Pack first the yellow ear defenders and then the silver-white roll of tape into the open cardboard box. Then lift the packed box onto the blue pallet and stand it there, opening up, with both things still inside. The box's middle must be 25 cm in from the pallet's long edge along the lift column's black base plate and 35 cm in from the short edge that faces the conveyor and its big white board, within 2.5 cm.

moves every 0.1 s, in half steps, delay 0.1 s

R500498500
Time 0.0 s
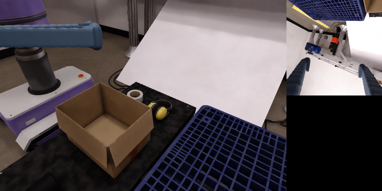C536 R471528360595507531468520593190e367414351

R500504500
R501518502e500520500
R501532502e500534500
R499538502e500542500
R500532500e500536500
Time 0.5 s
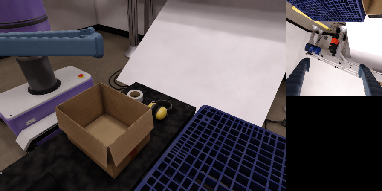C536 R471533361595507531468520593190e367418351

R500520500e500524500
hold
hold
hold
hold
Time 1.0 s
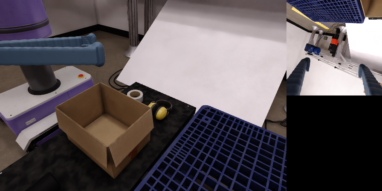C536 R471537360595507531468520593190e367423351

R510508509497496505500
R520516518492494508500
R532528527486488515500
R538540535482484520500
R545546541479482523500
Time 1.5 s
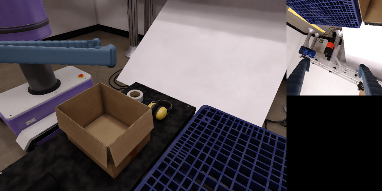C536 R476542365592517536460524589190e372420352

R546548545477480525500
R546550545477480525500
R546552545475480524500
R542550544475482524500
R542550544473482524500
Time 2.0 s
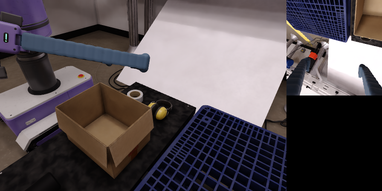C536 R488556377578543546440531573190e391410360

R540550544473480522500
R540550544473480522500
R542550544472480521500
R542550546472480521500
R540548544472482519500
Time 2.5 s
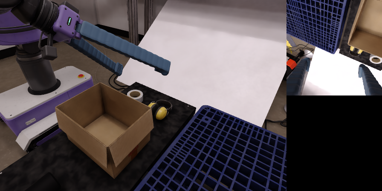C536 R500571389559567546422533552190e413401373

R538548545470482519500
R540546546469482517500
R540544546469482517500
R540546546469482515500
R540546546469482515500
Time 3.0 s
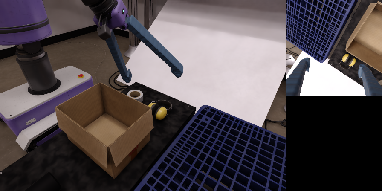C536 R510584401540585535409531529190e436395393

R537544547468482512500
R539544550468482512500
R536544551466482510500
R534548550467482508496
R530548551465482507500
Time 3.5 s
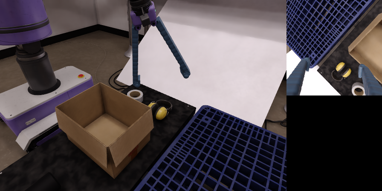C536 R520596412527595517404526506190e456395417

R528550551465482507492
R526548550466482503500
R522552549466482503493
R518554548465482501500
R516554548465482499492
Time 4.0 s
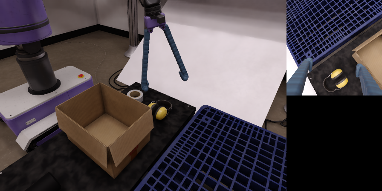C536 R527611427521597488404518480171e472404446

R513554545466482497500
R507556543466480495492
R504558540469480494500
R499558537469480494492
R493558535469478492500
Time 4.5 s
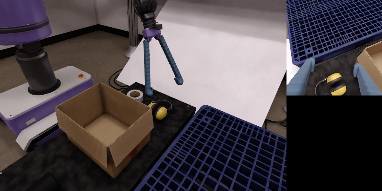C536 R529627439527589465410511458150e482423475

R491556535470476488495
R485556531471476486500
R484556531473476487500
R478556527474474487500
R472556528475472485500
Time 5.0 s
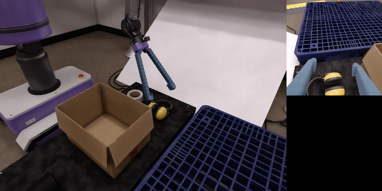C536 R526642448544575451422504437142e483451499

R468552527477472484500
R467546524481474485500
R472536519487480488500
R478524513490486491500
R486510505495492495500
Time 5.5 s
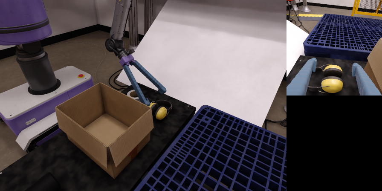C536 R519654455562560450438500422142e476483510

hold
hold
hold
hold
hold
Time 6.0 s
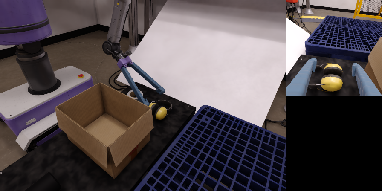C536 R518655455564559451439500420142e474487511

hold
hold
R503512497
R508530494
R513554491
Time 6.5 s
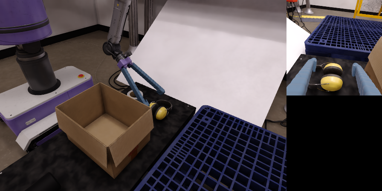C536 R518658455564559451439500421142e474488510

R518570488501500498500
R516576488
R513568489
R508554492
R505538495
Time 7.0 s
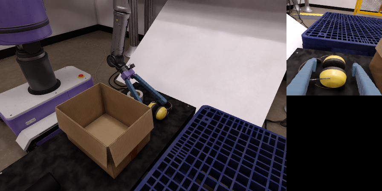C536 R522676451564558450439500421142e466506507

R502518499
hold
hold
R500498500
R500498500500500500460
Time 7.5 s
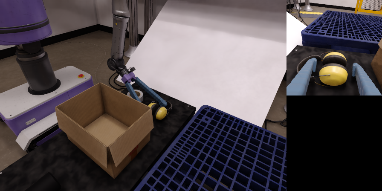C536 R523680451565558451439500421142e464510505

R500498500500500500460
R500498500500500500460
R500498500500500500460
R500498500500500500490
R500498500500500500490
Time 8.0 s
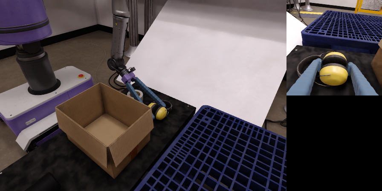C536 R523680451565558451439500421103e464511505

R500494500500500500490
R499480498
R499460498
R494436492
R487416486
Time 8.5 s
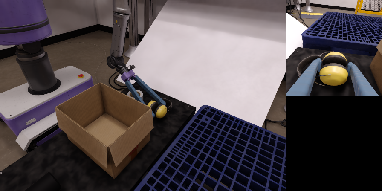C536 R522675451565558451440500420103e466507504

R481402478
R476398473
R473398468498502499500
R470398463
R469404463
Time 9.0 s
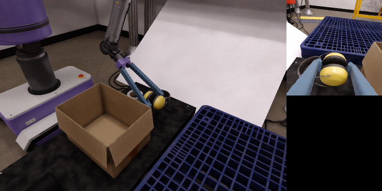C536 R516649445565559452440501420094e477484498

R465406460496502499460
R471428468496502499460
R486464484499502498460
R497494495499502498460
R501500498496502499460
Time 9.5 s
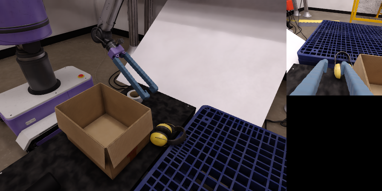C536 R510632438564560452440501420046e481468487

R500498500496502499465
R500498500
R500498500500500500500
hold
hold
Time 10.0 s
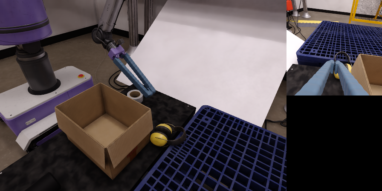C536 R510632438564559451439500421000e481469489

R508504492505500505500
R522514481510500511500
R537526469516498519500
R549534463520496526500
R557536457525494529500
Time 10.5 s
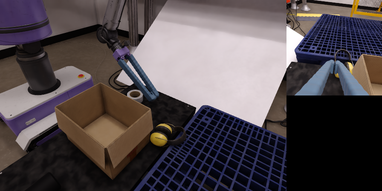C536 R516637433559568456440500420000e482462480

R559536456527492530540
R555532455528490528500
R549526455526488528540
R543524455524486527540
R534522457521486528540
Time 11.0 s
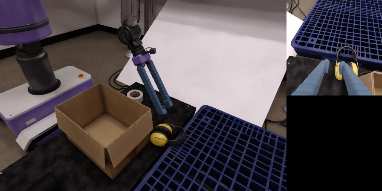C536 R531647421542588476446503416046e478447452

R526520457519488528540
R514518462517490529540
R500518467515490531540
R483520469512492532540
R471524470511496530534
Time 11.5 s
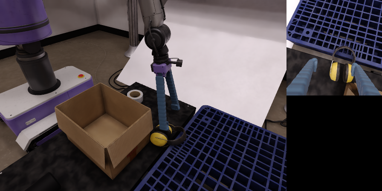C536 R535652411520598492453503412136e473450436

R462520471508500523500
R466514479506502516500
R480508490
hold
R500496500500500500500
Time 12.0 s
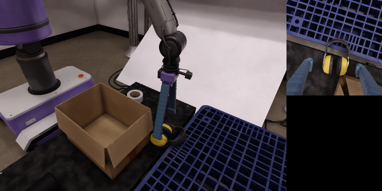C536 R528658405501600500454500411170e469464432

hold
hold
R498514499
R497534497
R493556496
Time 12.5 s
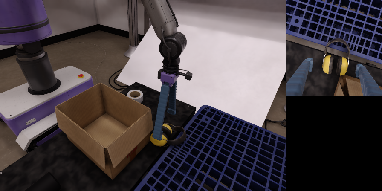C536 R528659404500600500454500411170e469466432

R495568495499500498500
R495572497
R497562497
R499546498
R500536500
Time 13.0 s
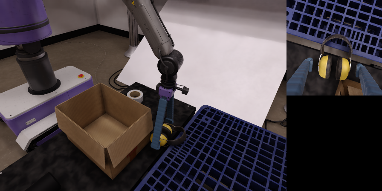C536 R526676403500600500454500411170e463487433

R502520501
hold
hold
hold
hold
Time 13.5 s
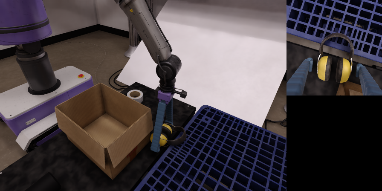C536 R526681404501600500454500411170e461493434

hold
hold
hold
R502498501500500500460
R502498501500500500460
R500498500500500500460
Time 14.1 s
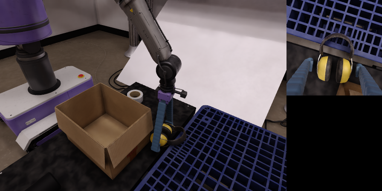C536 R526681404501600500454500411159e461493434

R501496498500500500460
R501496498500500500490
R500496500500500500490
R505490503
R514480510500500500510
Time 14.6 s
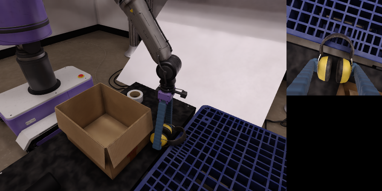C536 R526681403501600499454500411130e461493434

R525464515500498500500
R532452519498494501500
R537436518498486501500
R539416517495478503492
R535400509495472505500
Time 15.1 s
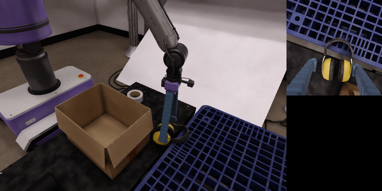C536 R535668408501600497461498408141e466484438

R522396504494468509500
R507392498494466509500
R495388495495466511500
R481390493494468513500
R467394493494470515500
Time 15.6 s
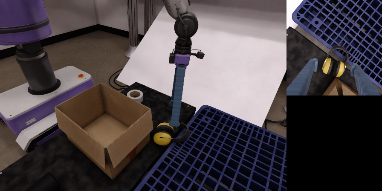C536 R538643408499600491487491401133e474455441

R453398492495472517500
R440408486495474519500
R424422482495472519500
R413434477494472521500
R404452472494472523500
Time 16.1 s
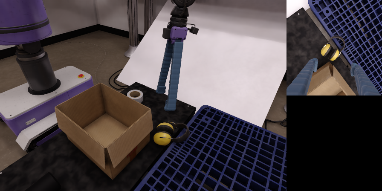C536 R522616405490598484519486403133e475425443

R396466470494472523500
R393474467494472523500
R393482467496472524500
R393486467496474522500
R391488465498474522500
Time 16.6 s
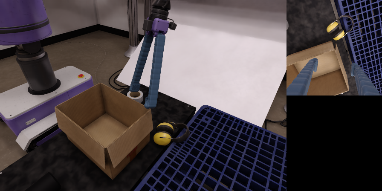C536 R495608397479595475547487413133e472412441

R393490465498474522500
R393492467498474522500
R395498468499474520500
R401506469497472520500
R421512477496474515500
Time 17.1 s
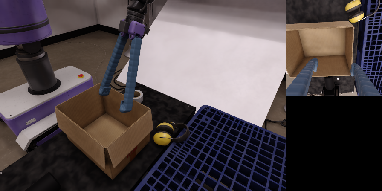C536 R469607389472591469567496426133e469407435

R450514487495480511500
R473510493496488507500
R490504497
hold
hold
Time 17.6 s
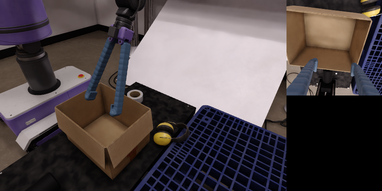C536 R457610386470588463578500437133e469411434

R500498500
hold
hold
R498498499
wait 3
R514500504499506498500
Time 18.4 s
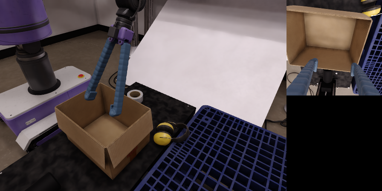C536 R456610386470588462578500437133e469411434

R528502510498512493500
R549502519499520489500
R565502528500528485500
R576504533501532482500
R582506534503534480505
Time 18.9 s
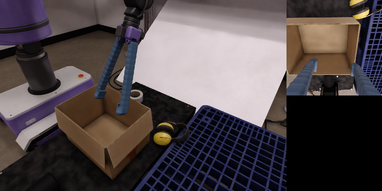C536 R466611389470589465568494427133e471412437

R582508532503534480500
R585512531505534481511
R581518530505532481500
R580524527506532479507
R579532523508534479500
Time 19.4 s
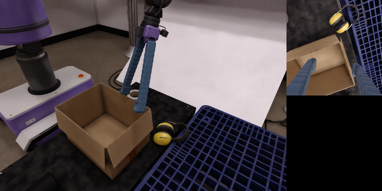C536 R486613397475593475542487410145e473416440

R577538521508534479506
R576546518508534479500
R573550515509534482506
R574556511510534480500
R572562511510534480504
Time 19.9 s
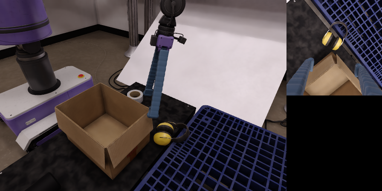C536 R508624404484598486509488401162e474429438

R568570510508532479500
R564580507508532479500
R551586503507532481500
R537590500505528483500
R519576499502520486500
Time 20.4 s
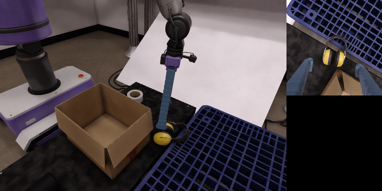C536 R527645407495600498473497404168e472453435

R505554497501510490500
R499526498500504494500
hold
R500496500
hold
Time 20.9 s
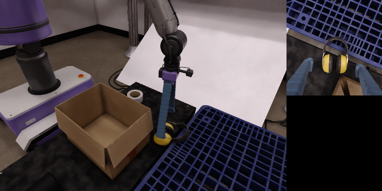C536 R529658407501600499463499407168e470464434

R500502500
R501514498
R499532498502502501500
R497554497
R497568497501504498500
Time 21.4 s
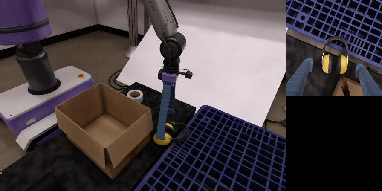C536 R529661406501600499463500407168e469469434

R496570499
R499560498
R501548498
R502538499
R502520499
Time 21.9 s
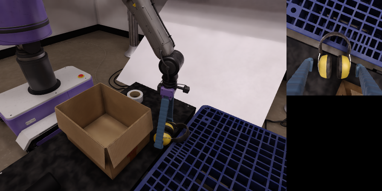C536 R528678406501600500462500408168e463491436

hold
hold
hold
R500498500500500500460
R500498500500500500460
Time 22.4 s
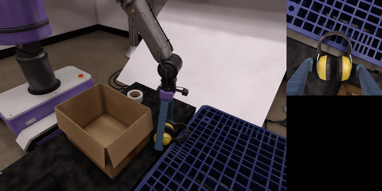C536 R529681406502600499462500408168e461494436

R500498500500500500460
R500496500500500500460
R500496500500500500490
R500496500500500500490
R502494501500500500490
R507482504
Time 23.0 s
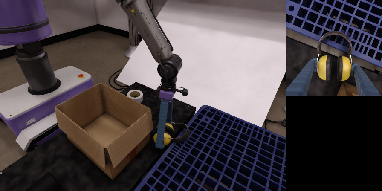C536 R529681406502600500462500408131e461494436

R516468510500498500500
R522450518499494502500
R523440531499490504500
R528422545498484506500
R521414553498476508500
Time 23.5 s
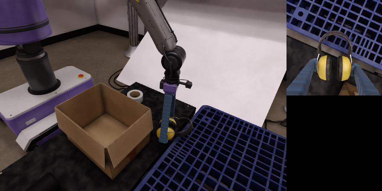C536 R533672410502600499465499406131e467483438

R514406556497470512500
R505402553496466514500
R489396541496466514500
R477392525496466514500
R464392505498470516500
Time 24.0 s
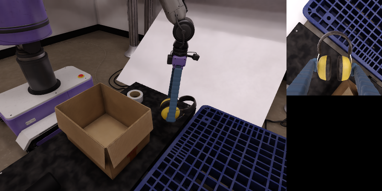C536 R536648424496600494493493400131e477456450

R451398489497472518500
R440404476495474517500
R430412467493474517500
R419426462493476519500
R411440460493476519500
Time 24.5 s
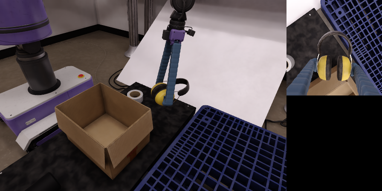C536 R522622421488598487521490403131e478427451

R404454456493472519500
R399468452492472521500
R400480447492474521500
R401486443495474519500
R402486441495476517500
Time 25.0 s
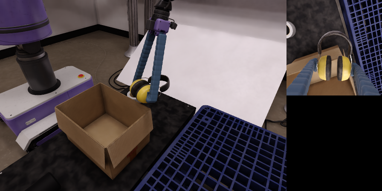C536 R497611409478595477546489412131e475413448

R402488441498478516500
R402488439497478518500
R402490439497476518500
R407494444496476515500
R413500452494476513500
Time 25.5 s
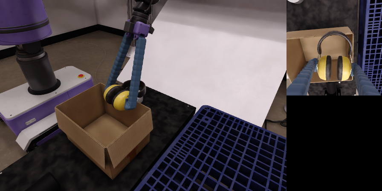C536 R471608394471591470566496425131e470409438

R435506466495478511500
R460508481496484509500
R481506493497492505500
hold
hold
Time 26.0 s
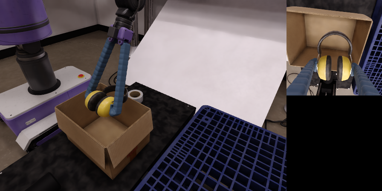C536 R456610386470588463578500437131e469411434

hold
R498514499
R500536500
R502566501
R506584502
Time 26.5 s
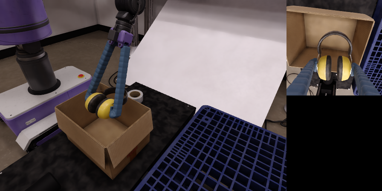C536 R456613386470588463578500437131e470415434

R506598500499498498500
R508600500
R508604500
R506604502
R506600500
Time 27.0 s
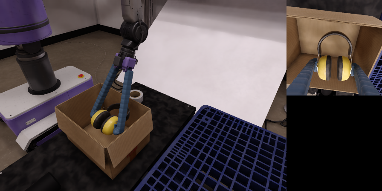C536 R457641387468587463578501437131e472442434

R506596500
R506594500
R506590500
R504574499
R502558499
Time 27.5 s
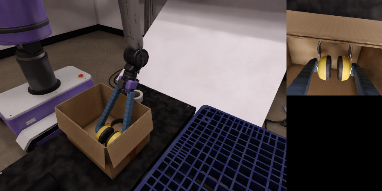C536 R458668387468587463578501437131e470470436

R505542497
R501532498501498498520
R500518500
hold
hold
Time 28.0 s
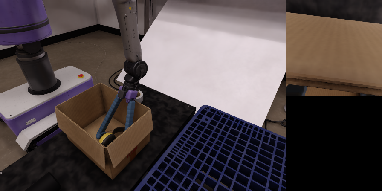C536 R458679387469587462578501438151e467482437

R500496500501500498500
hold
R501498498
hold
hold
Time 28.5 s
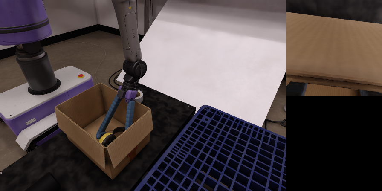C536 R458679387470588462578500438151e467481437

R503480503
R506458508501502498500
R507432514503504497500
R501416521507508498500
R490402528509514498500
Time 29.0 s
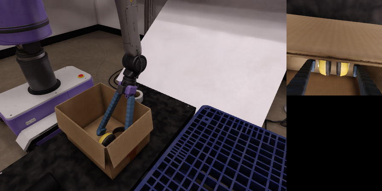C536 R459672389472589463578499437151e469472436

R481400534511518497500
R472402542514524495500
R466406549516528496500
R465414555518532496500
R466418557516534494500
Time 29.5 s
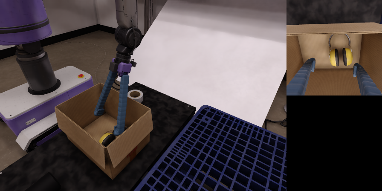C536 R456649398473593474568499427151e471440430

R473424557517536492500
R478432558515536491500
R487442559513534489500
R492446560511534489500
R501450560511534489500
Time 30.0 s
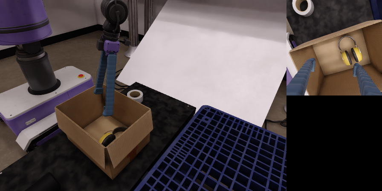C536 R450627415479598495541504409151e466416424

R506456562509534488500
R508470548507526489500
R503484534504516493500
R499492527503512495500
R499494529503510495500
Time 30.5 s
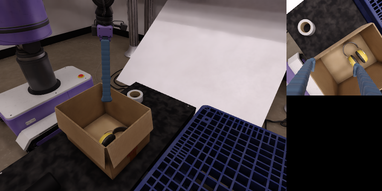C536 R453617427489599503519505402151e463404425

R499492527502510494500
R503490528500510494500
R513490543498516491500
R532490566495526486500
R544496582492530483500
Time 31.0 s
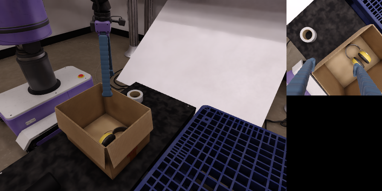C536 R456615436495600505507505400151e465401430

R551506588490530483500
R548518585488528484500
R542524577488526484500
R536528567486524484500
R533530563486522484500
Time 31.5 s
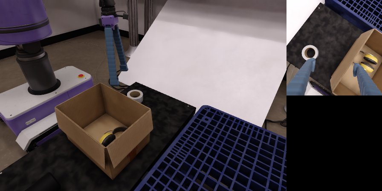C536 R468618458509599492480494402151e477406462

R528530559484520483503
R525530554484520481500
R524530552483518479500
R522532549483518479500
R519530546483516477500
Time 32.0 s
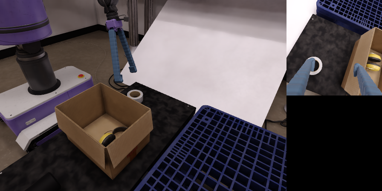C536 R476627474521594474459485410154e482422503

R521530547482516473500
R521530547483516471500
R519530546485516469503
R515530543486514467500
R512532542486512465500
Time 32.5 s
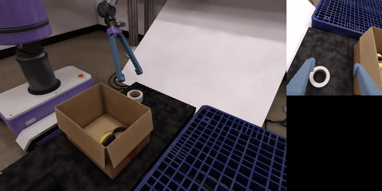C536 R482636486536582456441484421154e473445544

R508538541488512466500
R502548540492512467500
R497560534494510469500
R493564525496506476500
R494554513500502485500
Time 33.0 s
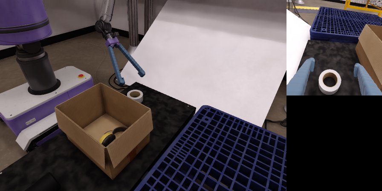C536 R483646496550566444429494430157e451475574

R497536505
R498516501
hold
hold
hold
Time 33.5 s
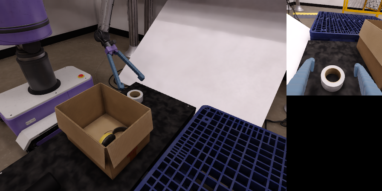C536 R482657498555560441427500432157e444488577

R503512497
R508532494
R512554487500498500500
R514570485
R512576485
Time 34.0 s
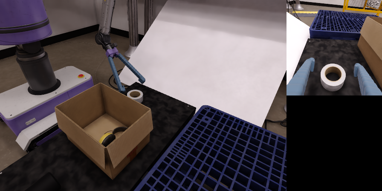C536 R484664497554560442427499432157e444494573

R511570489
R508554492
R505538495
R502518499
hold
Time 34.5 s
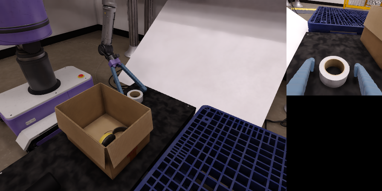C536 R486681494554560441427499432157e440510565

R500498500
hold
R500498500502500501460
R500498500502500501460
R500496500500500500460
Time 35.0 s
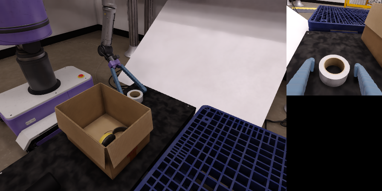C536 R486682494555560442428500431157e441510564

R500496500500500500460
R500498500500500500460
R501498498500500500490
R501494498500500500490
R501480498500500500490
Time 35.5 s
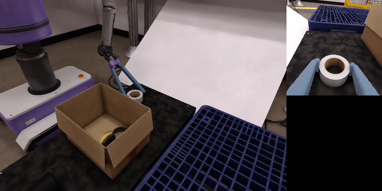C536 R486682494555561443428500431116e441510564

R499460496
R495436486502500501500
R494418478
R490404466499500502500
R489400456
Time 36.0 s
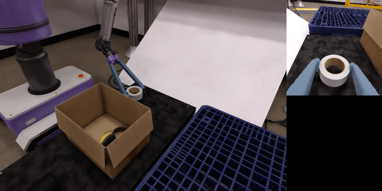C536 R486670491556562445429502430116e448498564

R489402449499502502500
R488404445499500502500
R485406440499500502500
R483410438499500502500
R481414437499500502500
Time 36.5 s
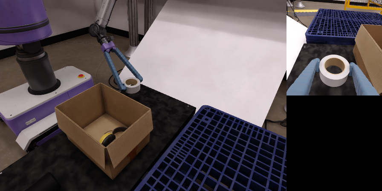C536 R482644478554566448430501428116e464475553

R480414435501498502500
R477416432501498504500
R473422429503498505500
R473432431503498505500
R472440433505498505500
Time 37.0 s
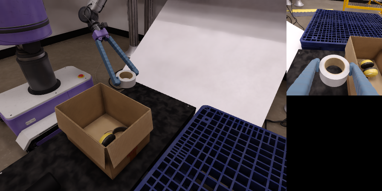C536 R476622461552571452432501427116e478457526

R467452436505498505500
R466466441506498508500
R463474443506498508500
R462480447508498508500
R461486446510498509500
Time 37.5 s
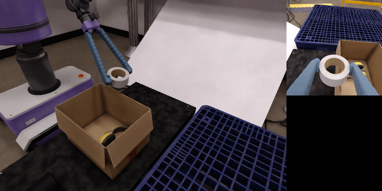C536 R467611444548577458434500425116e484445487

R460490448510496511500
R460488448510496511500
R459488450510498511500
R458486447510498511500
R458486447510498511500
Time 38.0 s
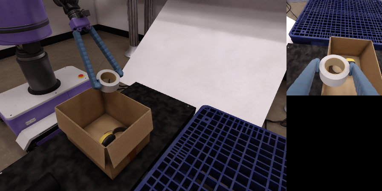C536 R457608430541584466436501424116e476434445

R455488443511498513500
R453492442511496513500
R459502450510496511500
R472514464508498508500
R485514479
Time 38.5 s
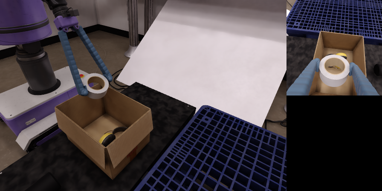C536 R445607415533591475438501421116e457419409

hold
R498498499499500502500
hold
hold
hold
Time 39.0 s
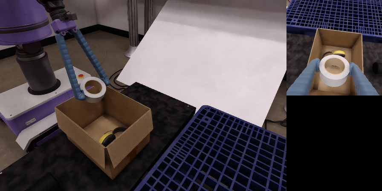C536 R443610413531592477438501421116e453418405

R496516499499502502500
R492538498
R488564497501500504500
R485584496503500505500
R483598495503500505500
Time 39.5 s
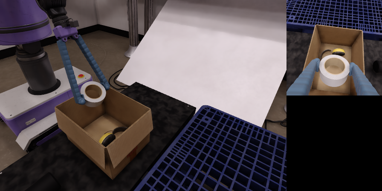C536 R441618412529593477438500422116e454426404

R483604495503500505500
R480604497505502505500
R482602499505502505500
R486598498505500505500
R487598501505500505500
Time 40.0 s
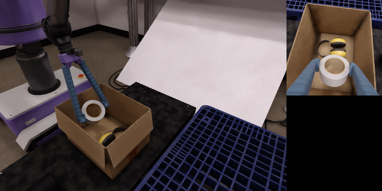C536 R437647411524595480437500422116e451451400

R491596502504500507500
R493588502504500507500
R495574503
R498558501
R498542501502500501500
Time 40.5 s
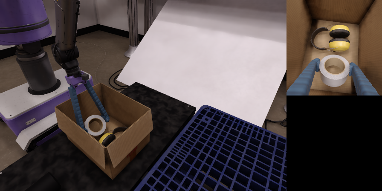C536 R434671411519597484437499422116e448471401

R505536497500500500522
R502530499
R500510500
hold
hold
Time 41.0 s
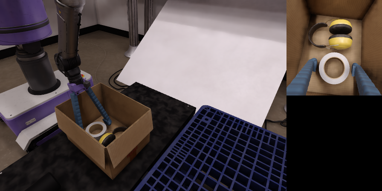C536 R434680412519597484437500422139e446478402

hold
hold
R502480501
R502458501501500498500
R504432499
R506416500499498498500
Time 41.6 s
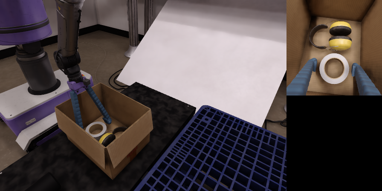C536 R435676412519597484437500422139e447474401

R515402500495498495500
R520398501494498492500
R527398501491498487500
R533400499486498482500
R535404493482498475500
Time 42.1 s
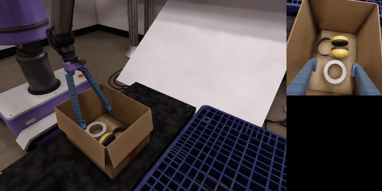C536 R439651412526595480439500421139e451455401

R533404484479498472500
R516406471479498472500
R499410456480498474486
R480418443483498477500
R469432438487500480468
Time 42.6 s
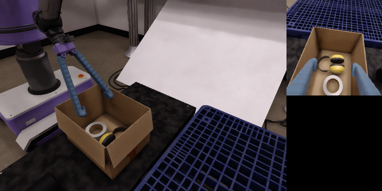C536 R444626406545583466440500420137e448453397

R463446438489500480500
R462460440488502482500
R462468440486502482477
R462478442486502482500
R462486442488502482500
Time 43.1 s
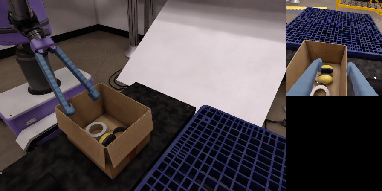C536 R435612389555572457439500421089e418458371

R464492447490502485500
R473504460491502487500
R482512475494500492500
R490508489497500495500
R497500497499500498497
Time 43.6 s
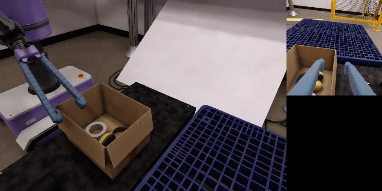C536 R427612378562561451438500422082e386470358

hold
hold
hold
hold
hold
hold
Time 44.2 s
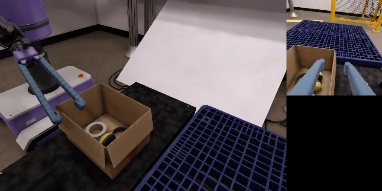C536 R427612377563560450438500422079e384471358

hold
R502498501
hold
hold
hold
R502512499
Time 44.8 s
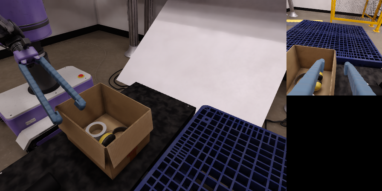C536 R427612377563560450438500422079e385471358

R505532495
R510556492
R511572490499502502500
R510584492
R508584492
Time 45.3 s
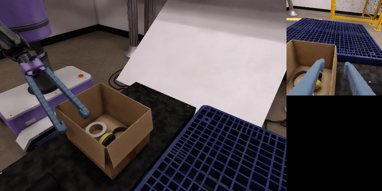C536 R429626375563560450438500422079e387479361

R508580492
R508570494
R507556496
R505538497
R503516497
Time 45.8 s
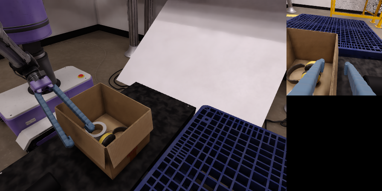C536 R431646374563559450437500422079e388494367

R500504500
hold
hold
R500498500500500500460
R500498500500500500460
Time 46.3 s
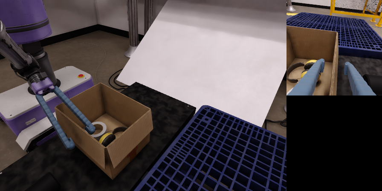C536 R432647373562560450437500422079e390495368

R500498500500500500460
R500498500500500500460
R500498500500500500465
hold
R500496500
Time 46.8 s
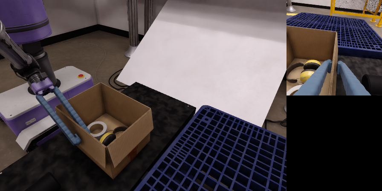C536 R432647373562560450437500422018e389495368

R502482501
R507462498
R522442494
R539428487
R563428481
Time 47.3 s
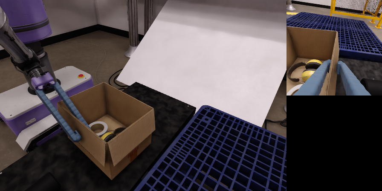C536 R435639372561561449437497422019e396489368

R585440477504498493500
R599454470
R601464469506498493500
R603474469506498493500
R604478468
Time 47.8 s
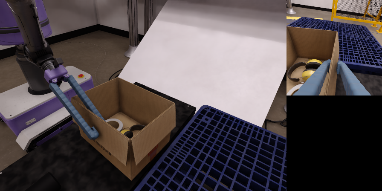C536 R458627365562560449438497422019e422469376

R604482468
R603484469505498495500
R605486470
R606484468506496493500
R603482469
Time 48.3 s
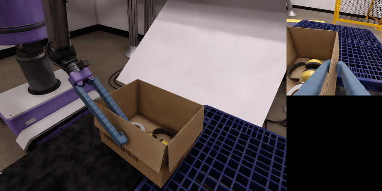C536 R487625356562560449439497421019e440457389

R603482469
R605480470
R603480469
R603480471506498493500
R605478470
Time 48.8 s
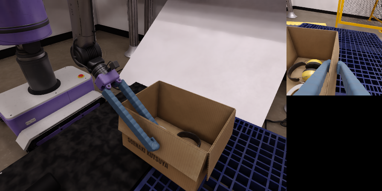C536 R513622348563560450439497421019e450450399

R605478472
R603478471506498493500
R602478473
R603480471504498493500
R605482472
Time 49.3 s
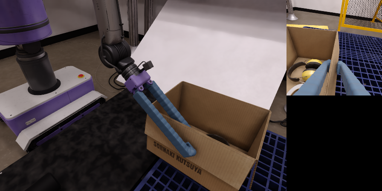C536 R545618339563560451440498420019e456449406

R604486474
R600492473
R592504475
R563514481504498491500
R534520488
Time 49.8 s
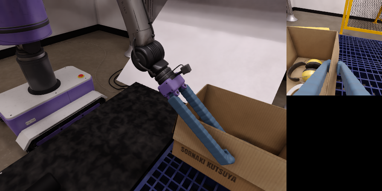C536 R572618333563560451440497420019e460458413

R512514495
hold
hold
hold
R500494500507500496500
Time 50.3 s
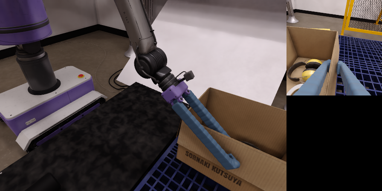C536 R574621332565559452441498419019e459467414

R500494500
R499502498507500496500
R497516497507500496500
R495528497507500496500
R497530497
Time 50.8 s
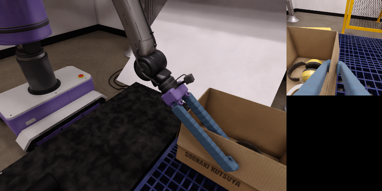C536 R574625331565560453441501419019e458469413

R498530499
R500524500
R498518499500500500540
R499508502496500499540
R499500504497500497540
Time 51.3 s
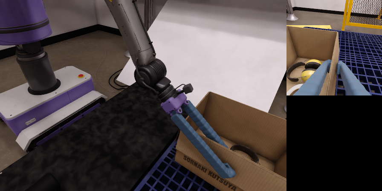C536 R574632331565561454441501419026e455478413

R496504501501500498528
hold
hold
hold
hold
R498480501498498501500
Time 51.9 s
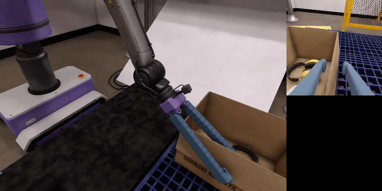C536 R574632331565560454441502419065e455479414

R495458505495498503500
R492430506
R487414509499500502503
R480400513
R472400519501502502512
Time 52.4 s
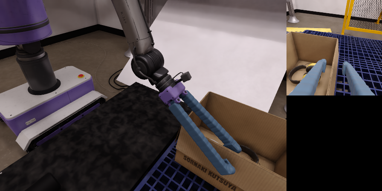C536 R572619332565559453442499419065e458463412

R459404529
R447414538501500502514
R436430545
R428440551502500501513
R426448553
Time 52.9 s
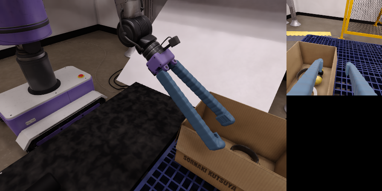C536 R560596341565559453442499419091e460431412

R431454548501500502506
R447464536
R462476525
R480488513
hold
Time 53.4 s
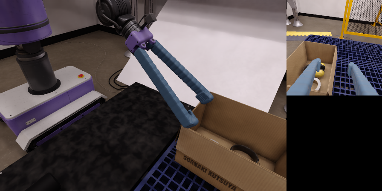C536 R544585352565560453442500419110e459415413

hold
hold
hold
hold
hold
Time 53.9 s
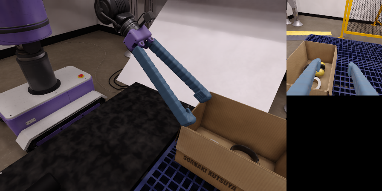C536 R543585353565560453442500419110e459415413

hold
hold
hold
hold
hold
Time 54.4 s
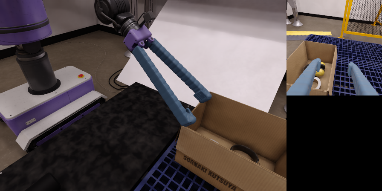C536 R543585353565560453442500419110e459414413

done
